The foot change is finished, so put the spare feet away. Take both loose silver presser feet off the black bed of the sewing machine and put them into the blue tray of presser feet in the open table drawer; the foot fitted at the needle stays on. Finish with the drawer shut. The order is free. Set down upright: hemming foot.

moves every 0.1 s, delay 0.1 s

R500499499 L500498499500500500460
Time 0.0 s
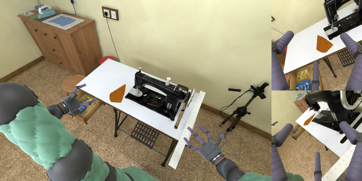C549 R571655324454514588588500547102e601566236 L436641372561521576578494438102e432554293

L507498501497502503460
L518497503492504508460
L530497506488506513500
L536498507485507517500
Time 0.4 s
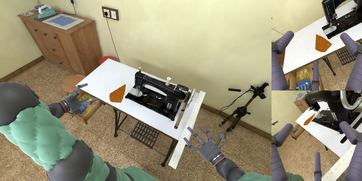C549 R571655324454514588588500547102e601566236 L441641374562530572577494436093e436552291

L539500508485507519460
L539502508486507520476
L541504509488506521500
L543507509489505522500
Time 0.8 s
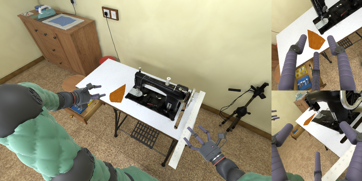C549 R571655324454514588588500547102e601566236 L451642376560551562573498431052e442547286

L545511511491504523500
L547515512494503524500
L550519514498503524500
L552524515501502524500
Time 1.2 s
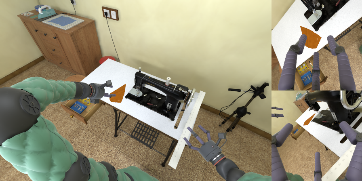C549 R571655324454514588588500547102e601566236 L466646380547570553569509428052e444546282

L553528516505501522500
L553532516508501519500
L549533514510501515500
L543531511510501511500e517526530
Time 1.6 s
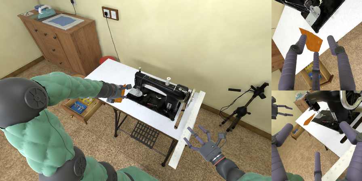C549 R571655324454514588588500547102e601566236 L484657386528577557562530428052e444549293

L537528509510501507500e518528524
L535529509511501504500e519530524
L538535511512501500500e522536530
L542542513513501497500e525542535
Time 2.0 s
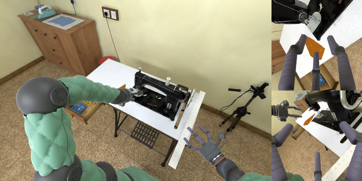C549 R571655324454514588588500547102e601566236 L496667390524572566559543432052e450558302

R500498499 L545548513514502492500e527549542
L545549513513502488500
L542547514511502485500
L537541519509502485500
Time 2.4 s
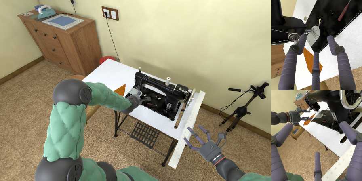C549 R571655324454514588588500547102e601566236 L510681396531559575563546437052e458572315

L529532527506501489500
L521522530503501493500
L511512523
L504506512
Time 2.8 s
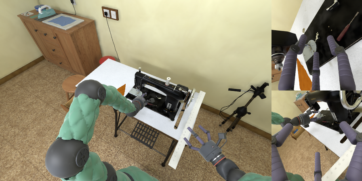C549 R571655324454514588588500547102e601566236 L518689403537551577566543439052e463582324

hold
hold
hold
hold
hold
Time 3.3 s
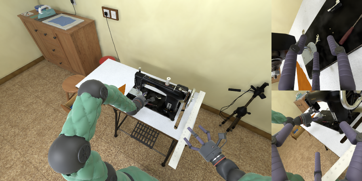C549 R571655324454514588588500547102e601566236 L519690405538551577566543439052e464584326

hold
L498498499
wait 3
L503502510
L506507520500501500500
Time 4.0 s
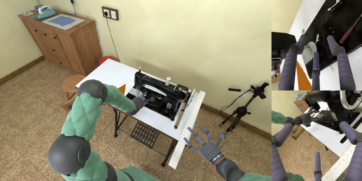C549 R571655324454514588588500547102e601566236 L518690405538552577566543439052e463584326

L508511529500502500500
L508513531
L507511528
L507509524501501500500
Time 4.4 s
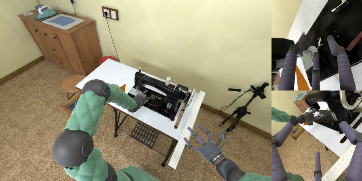C549 R571655324454514588588500547102e601566236 L521694414539552576565543438052e466590332

L506508517
L505508512
L504505506
L504503500
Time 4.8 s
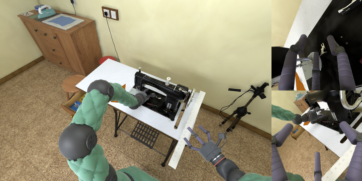C549 R571655324454514588588500547102e601566236 L523697420539551576565543437052e467594336

L508500496
L512499492
L517498490
L519499489
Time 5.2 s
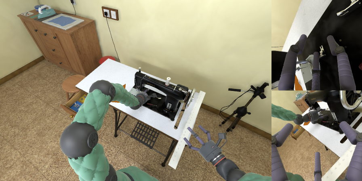C549 R571655324454514588588500547102e601566236 L525698419539551577565543438052e469594335

L515498491499500500500
L507496494
L496490493
L489487491
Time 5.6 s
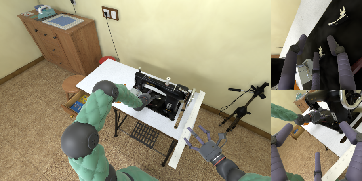C549 R571655324454514588588500547102e600566236 L529698417539552576565543437052e471593335

L489488491
L493492494
hold
hold
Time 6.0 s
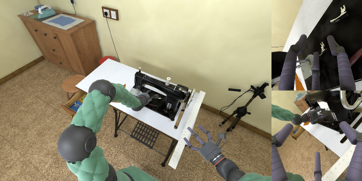C549 R571655324454514588588500547102e601566236 L527695415539552576565543437052e469591333

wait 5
L500498499
hold
hold
L497502500494501503467
L495506500489502506500
L495507503487503507500
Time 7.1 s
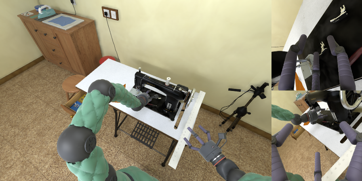C549 R571655324454514588588500547102e601566236 L526695415539554575564542436052e469590333

L497507504488503506500
L500506506
L501506506496501502500
L502506505
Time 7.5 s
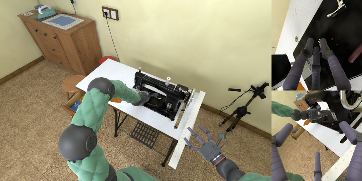C549 R571655324454514588588500547102e601566236 L525698416537564567560538430019e469589334

L501506504
hold
hold
hold
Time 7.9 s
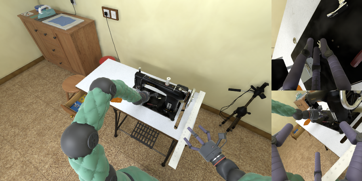C549 R571655324454514588588500547102e601566236 L526700417537565566559538429019e470591335

L500500500500500500481
hold
hold
hold
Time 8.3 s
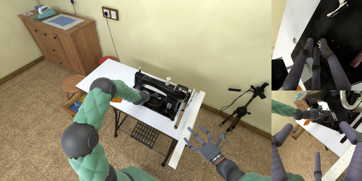C549 R571655324454514588588500547102e601566236 L526700418537566566559538429014e470591336

hold
hold
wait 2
L497493491
L494487483
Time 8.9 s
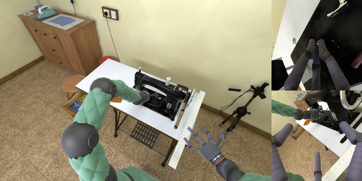C549 R571655324454514588588500547102e601566236 L526700418537565566559538429010e470591335

L488481473
L484478465
L480478457
L477478453500498500500
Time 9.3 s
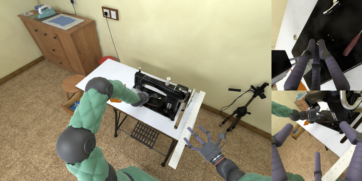C549 R571655324454514588588500547102e601566236 L522695409537565566559538429010e465583329

L469479459501494500500
L460481469501490499500
L448482486502484499500
L439484500502479499500
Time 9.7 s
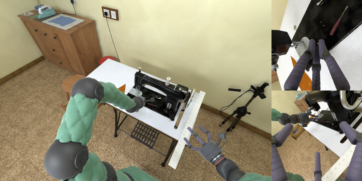C549 R571655324454514588588500547102e601566236 L513689397533565569564538433010e459576319

L434485509503476500500
L432487512503474500500
L431489512503474501500
L432490512503473501500
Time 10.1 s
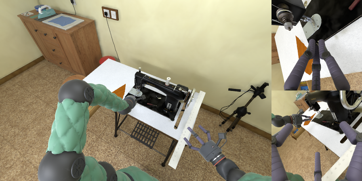C549 R571655324454514588588500547102e601566236 L493685399516562577579539452010e454573314

L432491512502473502500
L433493511502473502500
L434495510502473502500
L435497509502473502500
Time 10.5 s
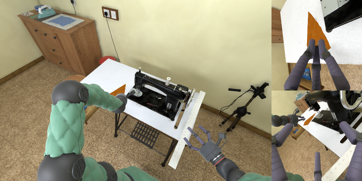C549 R571655324454514588588500547102e601566236 L472683403493560579588541477010e452572314

L437498508501473502500
L438500507500474503500
L439502507500474503500
L440503506500473503500
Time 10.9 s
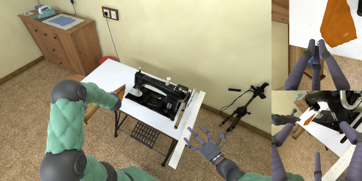C549 R571655324454514588588500547102e601566236 L455683405473559576591542500010e450573316

L442505505499473502500
L443506505499473501500
L445508504498474501500
L446509504498474501500
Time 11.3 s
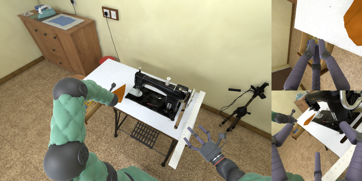C549 R571655324454514588588500547102e601566236 L434685408449559562585544528010e448578323

L448510502498474500500
L449510502499473500500
L451512501499473499500
L453513501499474499500
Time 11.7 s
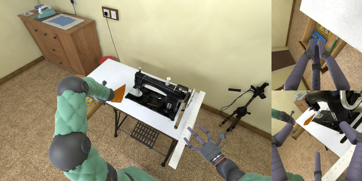C549 R571655324454514588588500547102e601566236 L418688409434560544574545550010e446583330

L454514501499474498500
L456514500500475497500
L457515499500475496500
L459516499501475496500
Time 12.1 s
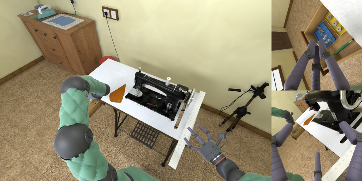C549 R571655324454514588588500547102e601566236 L405693409426562526560545566009e444589335

L460517499501475495500
L461518499502475494500
L462518499503476494500
L463519499504477493500
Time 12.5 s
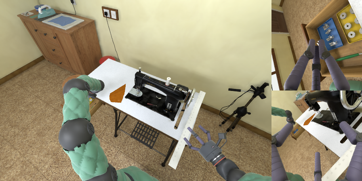C549 R571655324454514588588500547102e601566235 L390699409425567503540541582010e439601343

L465523498504480494500
L467527497503484495500
L470533496502490497500
L473535495
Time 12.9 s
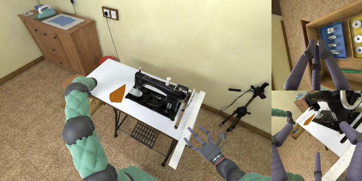C549 R571655324454514588588500547102e601566235 L379707409431571489523536591010e434612347

L481527496
hold
hold
hold
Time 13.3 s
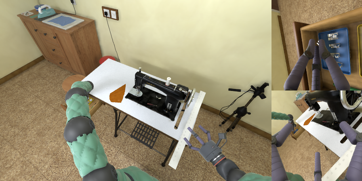C549 R572655324454514588588500547102e601566235 L373716408432572488521535591010e432619348

hold
hold
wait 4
L498507497
L495516495
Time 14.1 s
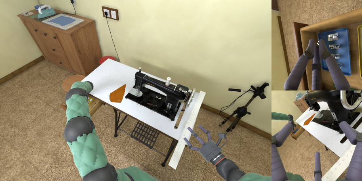C549 R571655324454514588588500547102e601566236 L373716408432572488521535591010e432619348

L493524494
L492524495
L494519496
L496514497501500500510
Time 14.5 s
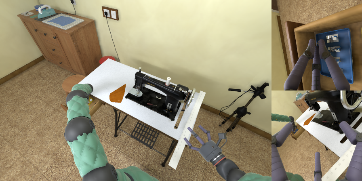C549 R571655324454514588588500547102e601566235 L371724407432572488521535591010e431625348

L499508498501500500505
hold
hold
hold
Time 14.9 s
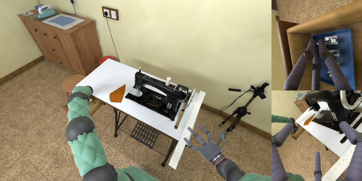C549 R571655324454514588588500547102e601566236 L370727407432572488521534592010e431627348

hold
hold
hold
hold
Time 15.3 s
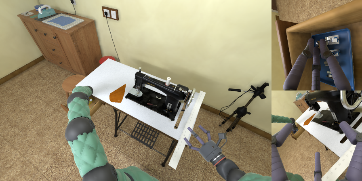C549 R571655324454514588588500547102e601566236 L370727407432572489521534592015e431627348

hold
L502489499
L505479499
L511464501
L517453502
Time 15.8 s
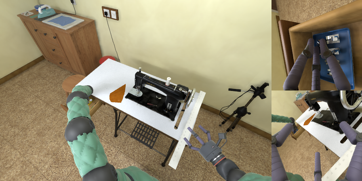C549 R572655324454514588588500547102e601566235 L371724406432572489521534592015e431625348

L523449501500502499500
L526451500500504498537
L526461496499509495500
L524471493499514492500
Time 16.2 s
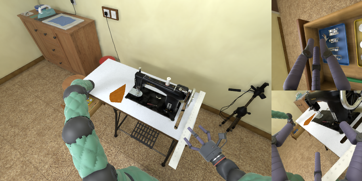C549 R571655324454514588588500547102e601566236 L379708407432573492525534591016e434608345

L524481489500518489500
L524486487500521487500
L525489486501522487500
L526490486502522487500
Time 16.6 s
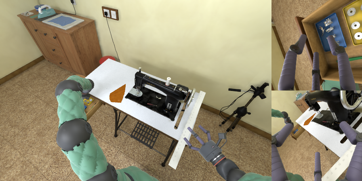C549 R571655324454514588588500547102e601566236 L386703405440580503545530584053e434597339

L528490486503522487500
L529489487504522488500
L531489487505523488500
L532489487505523489500
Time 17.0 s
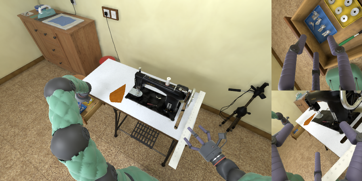C549 R571655324454514588588500547102e601566236 L395700400456587521570519569053e433583328

L534489486506523489500
L535489487506523490500
L537489487507523490500
L538489487507523491500
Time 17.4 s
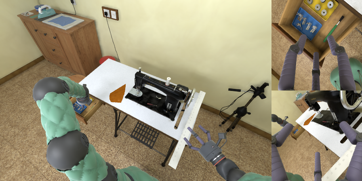C549 R571655324454514588588500547102e601566236 L405698397470589534585508552053e433577322

L539489487508523492500
L541489488509523492500
L543490488509523493500
L545490489510523494500
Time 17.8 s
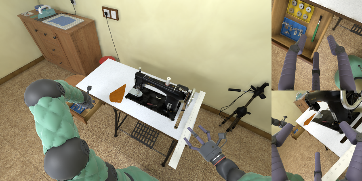C549 R571655324454514588588500547102e601566236 L419694393491587549596495527053e435571312

L546491489510523495500
L547491490511523495500
L549491490511524496500
L550491491511524496500
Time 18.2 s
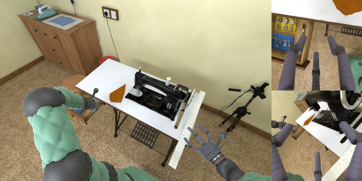C549 R571655324454514588588500547102e601566236 L434692390508581558599489501053e439572304

L552492492512523497500
L553493493512523498500
L554493494512523499500
L555493495513523499500
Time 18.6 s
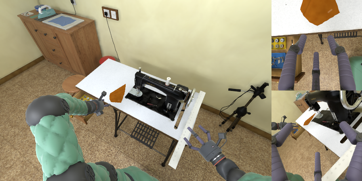C549 R571655324454514588588500547102e601566236 L450690388526573564596489474052e442574299

L556494496513523500500
L556495497513522501500
L557495498513522502500
L558496498513522502500
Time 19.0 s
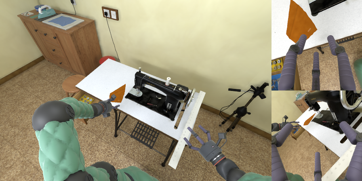C549 R571655324454514588588500547102e601566236 L468688388541564565587495451052e445578298

L558497499513522503500
L559497500514522504500
L558497501514522505500e509513512
L559498501514521505500e509511517
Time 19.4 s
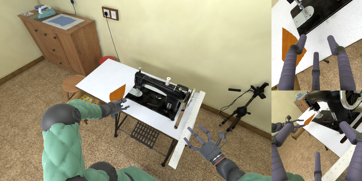C549 R571655324454514588588500547102e601566236 L487688388554557562572507431053e448582299

L558499502514521506500e509510521
L559500503515520506500e511510522
L558500504515520507500e513512522
L558501504515519508500e515511524
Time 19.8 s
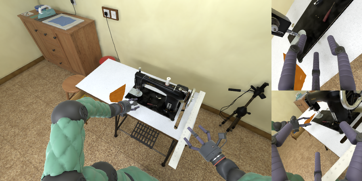C549 R571655324454514588588500547102e601566236 L505688389563552557554523419053e452585306

L557501507515518508500e517512524
L555502509514517508500
L549504517512513506500
L541506525508509504500
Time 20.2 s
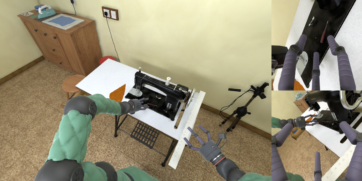C549 R571655324454514588588500547102e601566236 L523689392569549552536540416052e457589313

L534507533
L527507537502502501500
L518505528
L509502517
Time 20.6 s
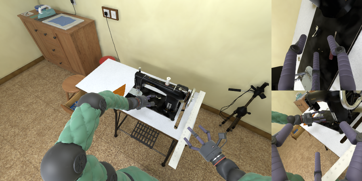C549 R571655324454514588588500547102e600566236 L533692402571548551531544416053e463595321

L503500506
hold
hold
hold
hold
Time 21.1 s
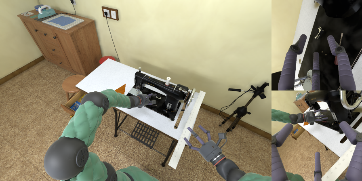C549 R571655324454514588588500547102e600566236 L534692404571548551531544416053e463596322

hold
L498499499
hold
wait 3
L507502505
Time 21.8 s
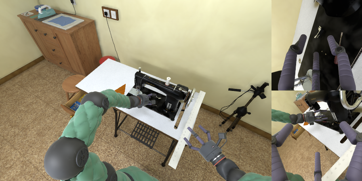C549 R571655324454514588588500547102e600566236 L533692404571548552531544416053e463596322

L514505510
L520508515
L522509517
L521507516
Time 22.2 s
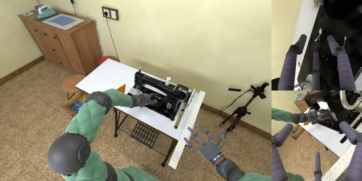C549 R571655324454514588588500547102e600566236 L538695407571549551531544416052e465599325

L518507513
L514506510
L511505507
L507503504
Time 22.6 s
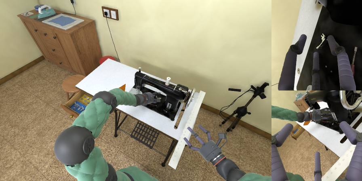C549 R571655324454514588588500547102e600566236 L544698412571549551531544416053e470604329

hold
hold
L501499500500499500460
L501499500500499500460
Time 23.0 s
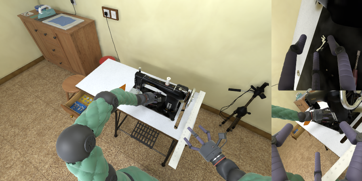C549 R571655324454514588588500547102e601566236 L545698413571549551531544416053e471604330

L501499500500499500490
L500499500500500500460
L499499499500500500490
L499499499500500500490
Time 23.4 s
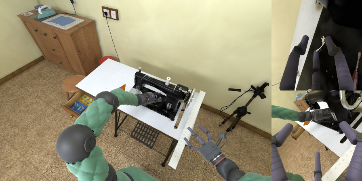C549 R571655324454514588588500547102e600566236 L545698413570549552532544416043e471604330

L499499499500500500490
hold
hold
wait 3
L493494495
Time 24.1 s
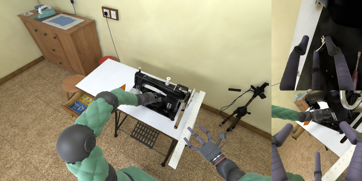C549 R571655324454514588588500547102e600566236 L545698413571549552532544416042e471605330

L486489489
L477484482
L470481475
L466481467
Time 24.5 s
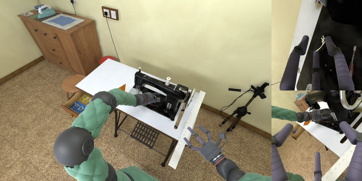C549 R571655324454514588588500547102e600566235 L540695409570549552532544416042e467600326

L463483459500501500500
L462484453501503500500
L461486452502507500500
L459488457504513500500
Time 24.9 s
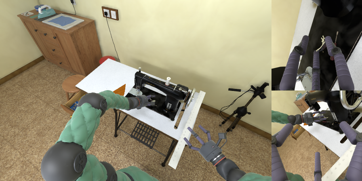C549 R571655324454514588588500547102e601566236 L529690397571548551531544416042e459592316

L457490465505518501500
L455492474505523501500
L455495480504525501500
L455498487503526501500
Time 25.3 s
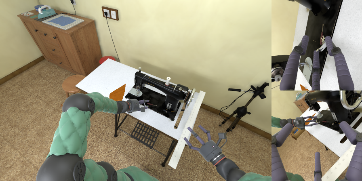C549 R571655324454514588588500547102e601566236 L515687387579547540515549414042e450587315

L456501492501526501500
L456503499500526501500
L457505504499527502500
L458507510498527502500
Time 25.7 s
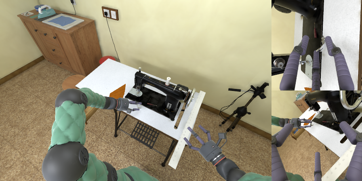C549 R571655324454514588588500547102e601566236 L503688384586546521493551414042e445589320

L460509515497526502500
L461511520496525502500
L463513523495524501500
L468516522495521501500
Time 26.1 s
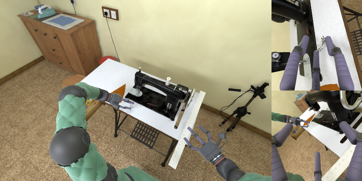C549 R571655324454514588588500547102e601566236 L491690388588548495468549418042e440597332

L476518519496517501500
L485518512498511501500
L493516506499506501513
hold
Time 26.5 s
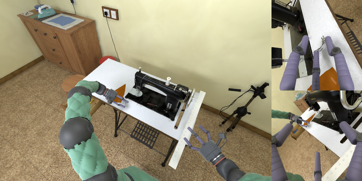C549 R571655324454514588588500547102e601566235 L482697395584548474451544425042e440613343

L500505500
hold
hold
hold
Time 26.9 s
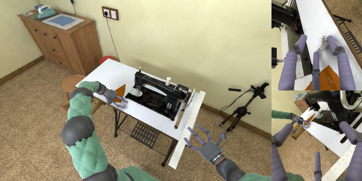C549 R571655324454514588588500547102e601566236 L481699396583548473450544425054e440615344

hold
hold
L497487498501501502500
L494476496503503504494
L493471490506506508495
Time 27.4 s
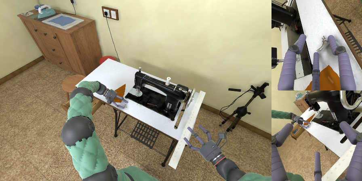C549 R571655324454514588588500547102e601566235 L481696395582549472449544426055e440612343

L494474484508509512500
L496482478510511516500
L497485477511513518500
L498488476511514519500
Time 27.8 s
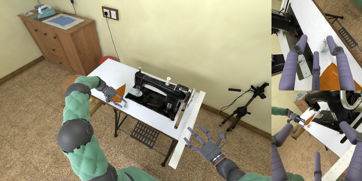C549 R571655324454514588588500547102e601566235 L479690391573561470438542434050e441602340

L499488477511514519500
L499489477511514519500
L499490478511514519500
L499490479511514520500
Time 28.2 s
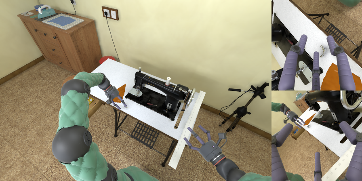C549 R571655324454514588588500547102e601566236 L478687383551580469419533452050e446587330

L500491480511514520500
L501491482511514520500
L501492483511514520500
L501492485510514520500
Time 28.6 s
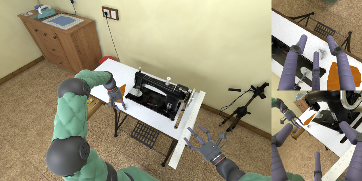C549 R571655324454514588588500547102e601566236 L478685377528592474407519468050e450578322

L501493486510513520500e515488478
L502493487510513520500
L503494488510513521500
L504495490509513521500
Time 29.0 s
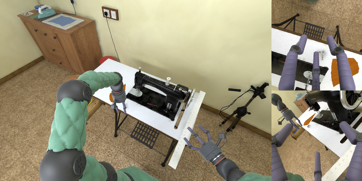C549 R571655324454514588588500547102e601566236 L479684374506598481402503482050e454575317

L504496492509513521500
L505498494509513521500
L505498495509513521500
L506499497508513522500
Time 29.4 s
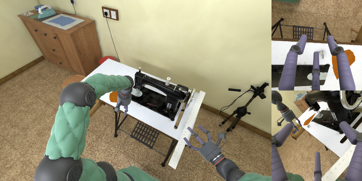C549 R571655324454514588588500547102e601566236 L480683371482598491402481495050e458573313

L507500500508512522500
L509502502507512522500
L510503504507511522500
L511505507507511523500
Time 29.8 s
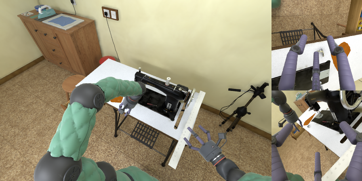C549 R571655324454514588588500547102e601566236 L483684372456590505411455507050e467576314

L512507509507511523500
L513509513506511524500
L515510516506510524500
L516513520505509524500
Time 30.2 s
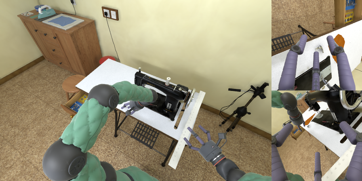C549 R571655324454514588588500547102e601566236 L486686375438577515424436512050e475581318

L518515524505509524500
L520518528504508525500
L521519530504507524500
L516515522503505517500
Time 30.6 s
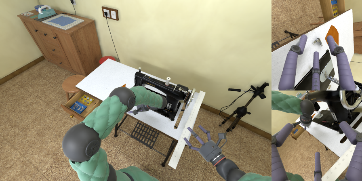C549 R571655324454514588588500547102e600566236 L492691383421557524445418515050e488594327

L509508513502503510500
hold
hold
hold
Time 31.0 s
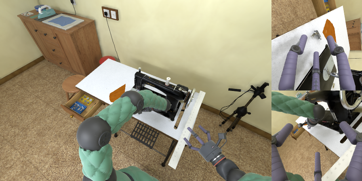C549 R571655324454514588588500547102e600566236 L495694387416546528456411515050e497605331

hold
L493502501500500499471
L487505503
L481508505500499499500
L480509507
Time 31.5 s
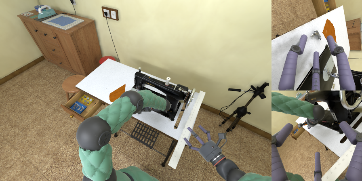C549 R571655324454514588588500547102e600566236 L493695388416547528455412515050e495605332

L481509507
L481508506
L482507505
L484507504
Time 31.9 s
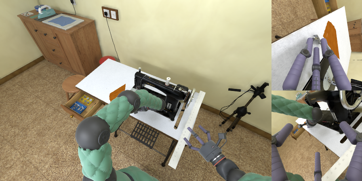C549 R571655324454514588588500547102e600566236 L487699390416547527455412514021e492607334

L487506503
L490505502
L494503501
L496502500
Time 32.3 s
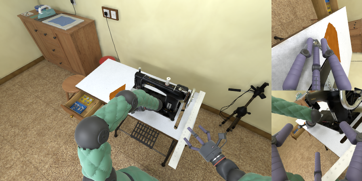C549 R571655324454514588588500547102e600566236 L484701391416547527455412514021e490608334

L496502500500500500479
hold
hold
hold
hold
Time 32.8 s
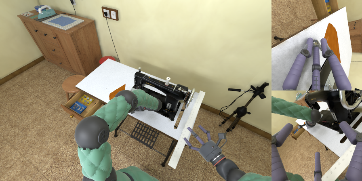C549 R571655324454514588588500547102e600566236 L483701392416547527455412514020e490608335

hold
hold
hold
hold
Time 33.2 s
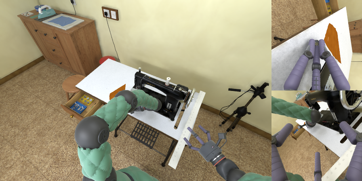C549 R571655324454514588588500547102e600566236 L483701392416547527455412514010e490608335

hold
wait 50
L500489498499500499500
L499479497498500499500
L491473495494502498500
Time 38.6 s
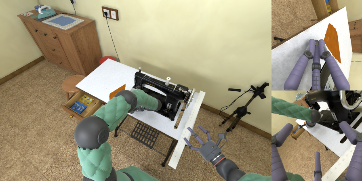C549 R571655324454514588588500547102e600566236 L483699391416548527455412515010e489606334

L481474493490504497500
L468480492484506495500
L460484490481507493500
L454487490478508492500
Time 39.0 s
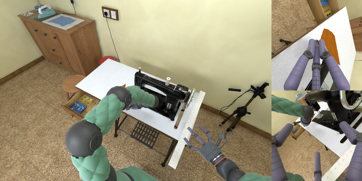C549 R571655324454514588588500547102e600566236 L475692389420555525452417530010e481596331

L452488489478508491500
L450489490478509491500
L450490491478509491500
L449491493478509491500
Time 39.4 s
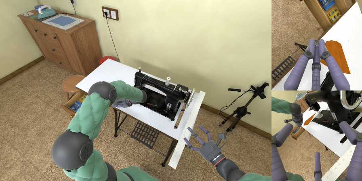C549 R571655324454514588588500547102e601566236 L460690386428568517449432553010e468585326

L449492494478509491500
L449493495478510491500
L449495496479511491500
L450496498479512491500
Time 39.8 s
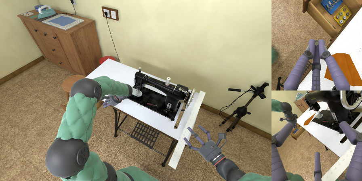C549 R571655324454514588588500547102e601566236 L444688385437577506450453573010e457579323

L451498499480512491500
L453499501481513491500
L455501502481514491500
L457502504482515490500
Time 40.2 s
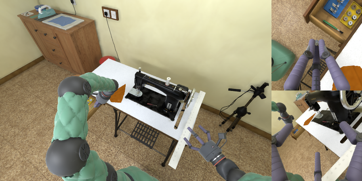C549 R571655324454514588588500547102e601566236 L430688385444583498456473585010e451578324

L459503504482515490500
L461504506483516489500
L462505507484516489500
L464506508485517488500
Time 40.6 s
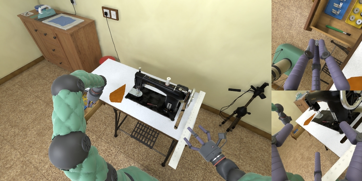C549 R571655324454514588588500547102e601566236 L417690387453588489469495595010e444578326

L465507509486517487500
L467508509487518487500
L468508510489518486500
L470509511490519486500
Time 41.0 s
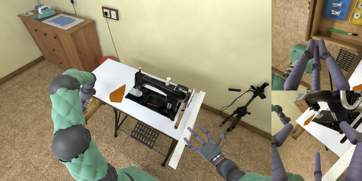C549 R571655324454514588588500547102e601566236 L405693390465592482491515598010e436584332

L471510512491519485500
L473511512493519485500
L474511513494519485500
L475511513496520485500
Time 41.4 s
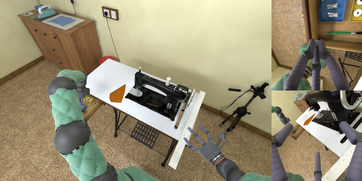C549 R571655324454514588588500547102e601566236 L396697394476595480514524596010e430591336

L476512514497520485500
L477513514499520485500
L479514514500520485500
L480517512501518487500
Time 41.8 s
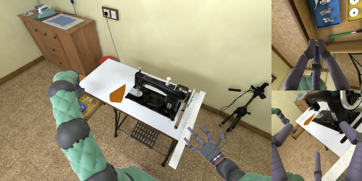C549 R572655324454514588588500547102e601566236 L389701399488597481538522590010e425600340

L481522510501515489500
L482531507
L484536504501505497500
L489529502
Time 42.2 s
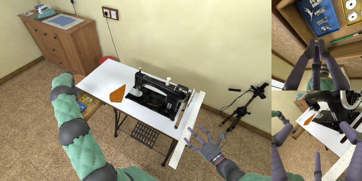C549 R572655324454514588588500547102e601566236 L383709402495598482551518584010e421609342

L494516500501501500500
hold
hold
hold
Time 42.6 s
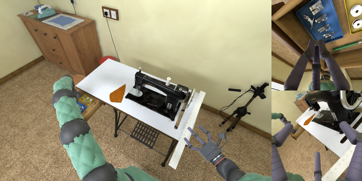C549 R572655324454514588588500547102e601566236 L381715402496598483552517584010e420616343

hold
hold
hold
L501497499
hold
hold
hold
L501498499
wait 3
L500508496
L499517494500499500500
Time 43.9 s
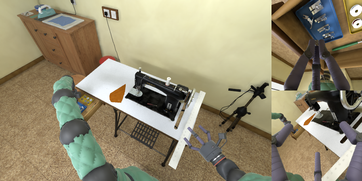C549 R572655324454514588588500547102e601566236 L381715403496598483552517584010e420616343

L498525493
L498525493
L499520495500499501500
L499514496500499501510
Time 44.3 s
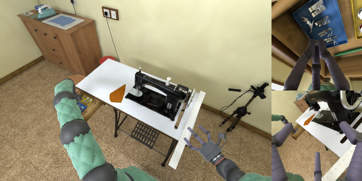C549 R572655324454514588588500547102e601566236 L381723401496598482551517584010e419621343

L500508498500500500508
L500503498500500500500
hold
hold
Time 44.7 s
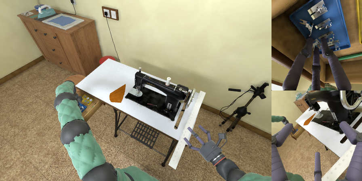C549 R572655324454514588588500547102e601566236 L381726400496598482551518584018e419623344

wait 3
L501491500
L501484500
L502475501
L502469502
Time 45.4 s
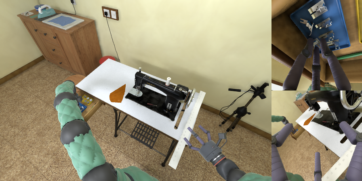C549 R572655324454514588588500547102e601566235 L381723400495598482551518584018e419620343

L503463503
L502459503
L502468502
L501480500
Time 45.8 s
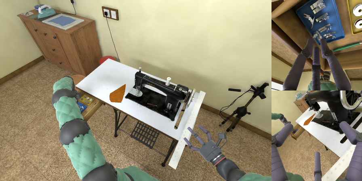C549 R572655324454514588588500547102e601566236 L382713402495598482551518584018e420613342

hold
hold
hold
hold
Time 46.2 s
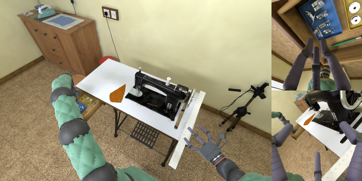C549 R572655324454514588588500547102e601566236 L382710402496598482551518584019e420612342

L500483494502500503500
L500470489504500506481
L499465480508501511500
L499470472512502514500
L499480467516504515500
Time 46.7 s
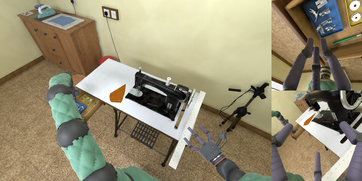C549 R572655324454514588588500547102e601566235 L381704399490598486550517585016e421602338

L499485466519505515500
L499489468521506512500
L500491470522507510500
L501493472523508506500
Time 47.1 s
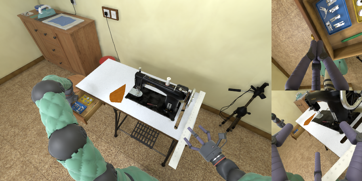C549 R571655324454514588588500547102e601566236 L380698389472596508552508585002e425581322

L501495474524509504500
L502498476524510500500
L501500478524510498500
L501501480523511495500
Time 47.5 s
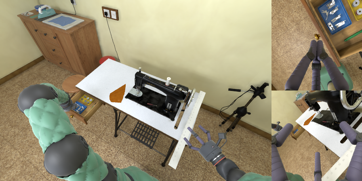C549 R571655324454514588588500547102e601566236 L380697382470590532559492580002e426577312

L500502482522512492500
L500504484521513490500
L501506485519514488500
L502507487517515486500
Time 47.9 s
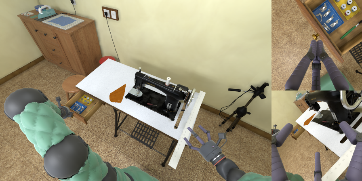C549 R571655324454514588588500547102e601566236 L380699375483580558568467566002e418575307

L502507488515516485500
L502508489513517484500
L502509490511519484500
L502510491510520485500
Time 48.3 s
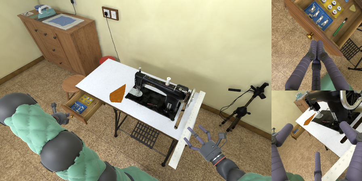C549 R572655324454514588588500547102e601566236 L381702372506570571571447546002e408582306

L502511492508521486500
L502515493507519488500
L502519495505517490500
L504528500503512493500
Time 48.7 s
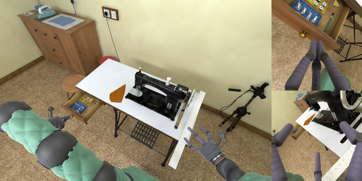C549 R572655324454514588588500547102e601566236 L381706370532561573570433525002e399594307

L505536505502508496500
L508538511
L510535515
L509524513
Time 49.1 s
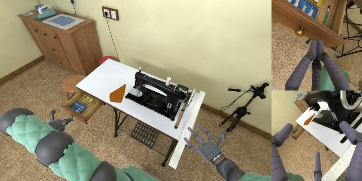C549 R572655324454514588588500547102e602566236 L382716371542557571568429518002e395604309

hold
hold
hold
hold
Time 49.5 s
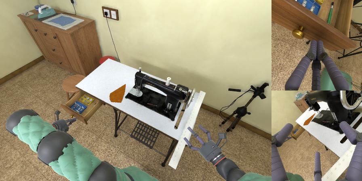C549 R572655324454514588588500547102e601566236 L385722375542557571568429517002e395610312

L504498505
L507499512
L514499522
L519499531
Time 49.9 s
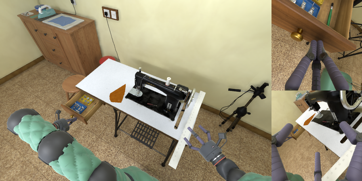C549 R572655324454514588588500547102e601566236 L386722378542557571568429517002e396610313

L524498540
L528498546
L530498549
L530498550
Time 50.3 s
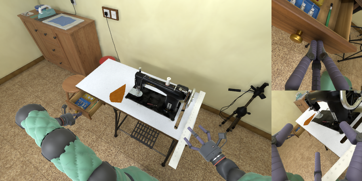C549 R572655324454514588588500547102e601566236 L394722391542558570568429518002e400611320

L531498551
L530498551
L530498550
L529498547
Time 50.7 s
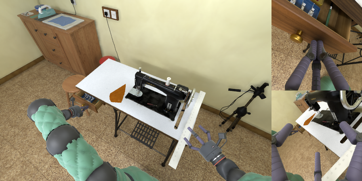C549 R572655324454514588588500547102e601566236 L403723408542557570568429518002e406613328

L524498538
L518497528
L513497519
L509497514
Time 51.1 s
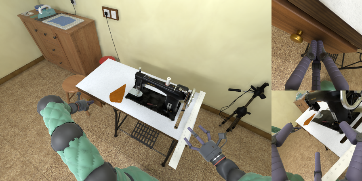C549 R572655324454514588588500547102e601566236 L410723418542557570568429518002e410615333

L506497510
hold
hold
hold
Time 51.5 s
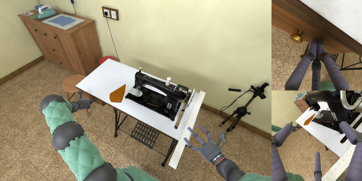C549 R572655324454514588588500547102e601566236 L411722421542558570568429518002e411615335

L497497494
L492496486500499501540
L487493477500499501540
L484491471500499500540
L483487469500500500540
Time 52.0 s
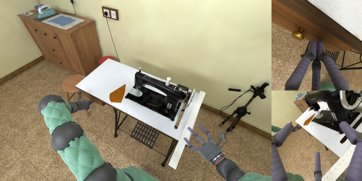C549 R572655324454514588588500547102e601566236 L409722416541558571569430518002e409613332

L483487468500500500540
L483485468500501500540
L483486470500500500540
L488489478500500500540
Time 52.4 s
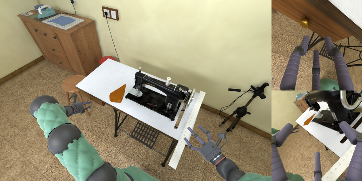C549 R572655324454514588588500547102e601566236 L403718407541558571569430518059e406608326

L493493487500500500534
hold
hold
hold
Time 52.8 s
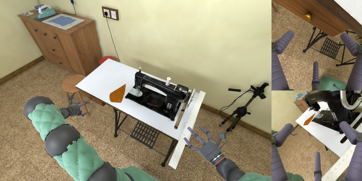C549 R572655324454514588588500547102e601566236 L401716403541558571569430518102e405606325

hold
hold
hold
hold
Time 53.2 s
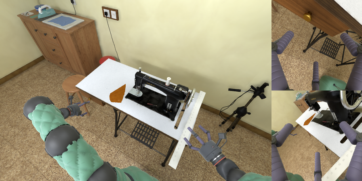C549 R572655324454514588588500547102e601566236 L401716403541558571569430518102e405606325

hold
hold
hold
hold
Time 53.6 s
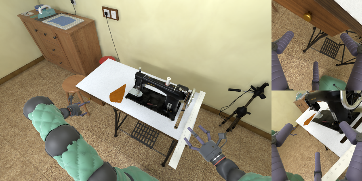C549 R572655324454514588588500547102e601566236 L401716403541558571569430518102e405606325

done
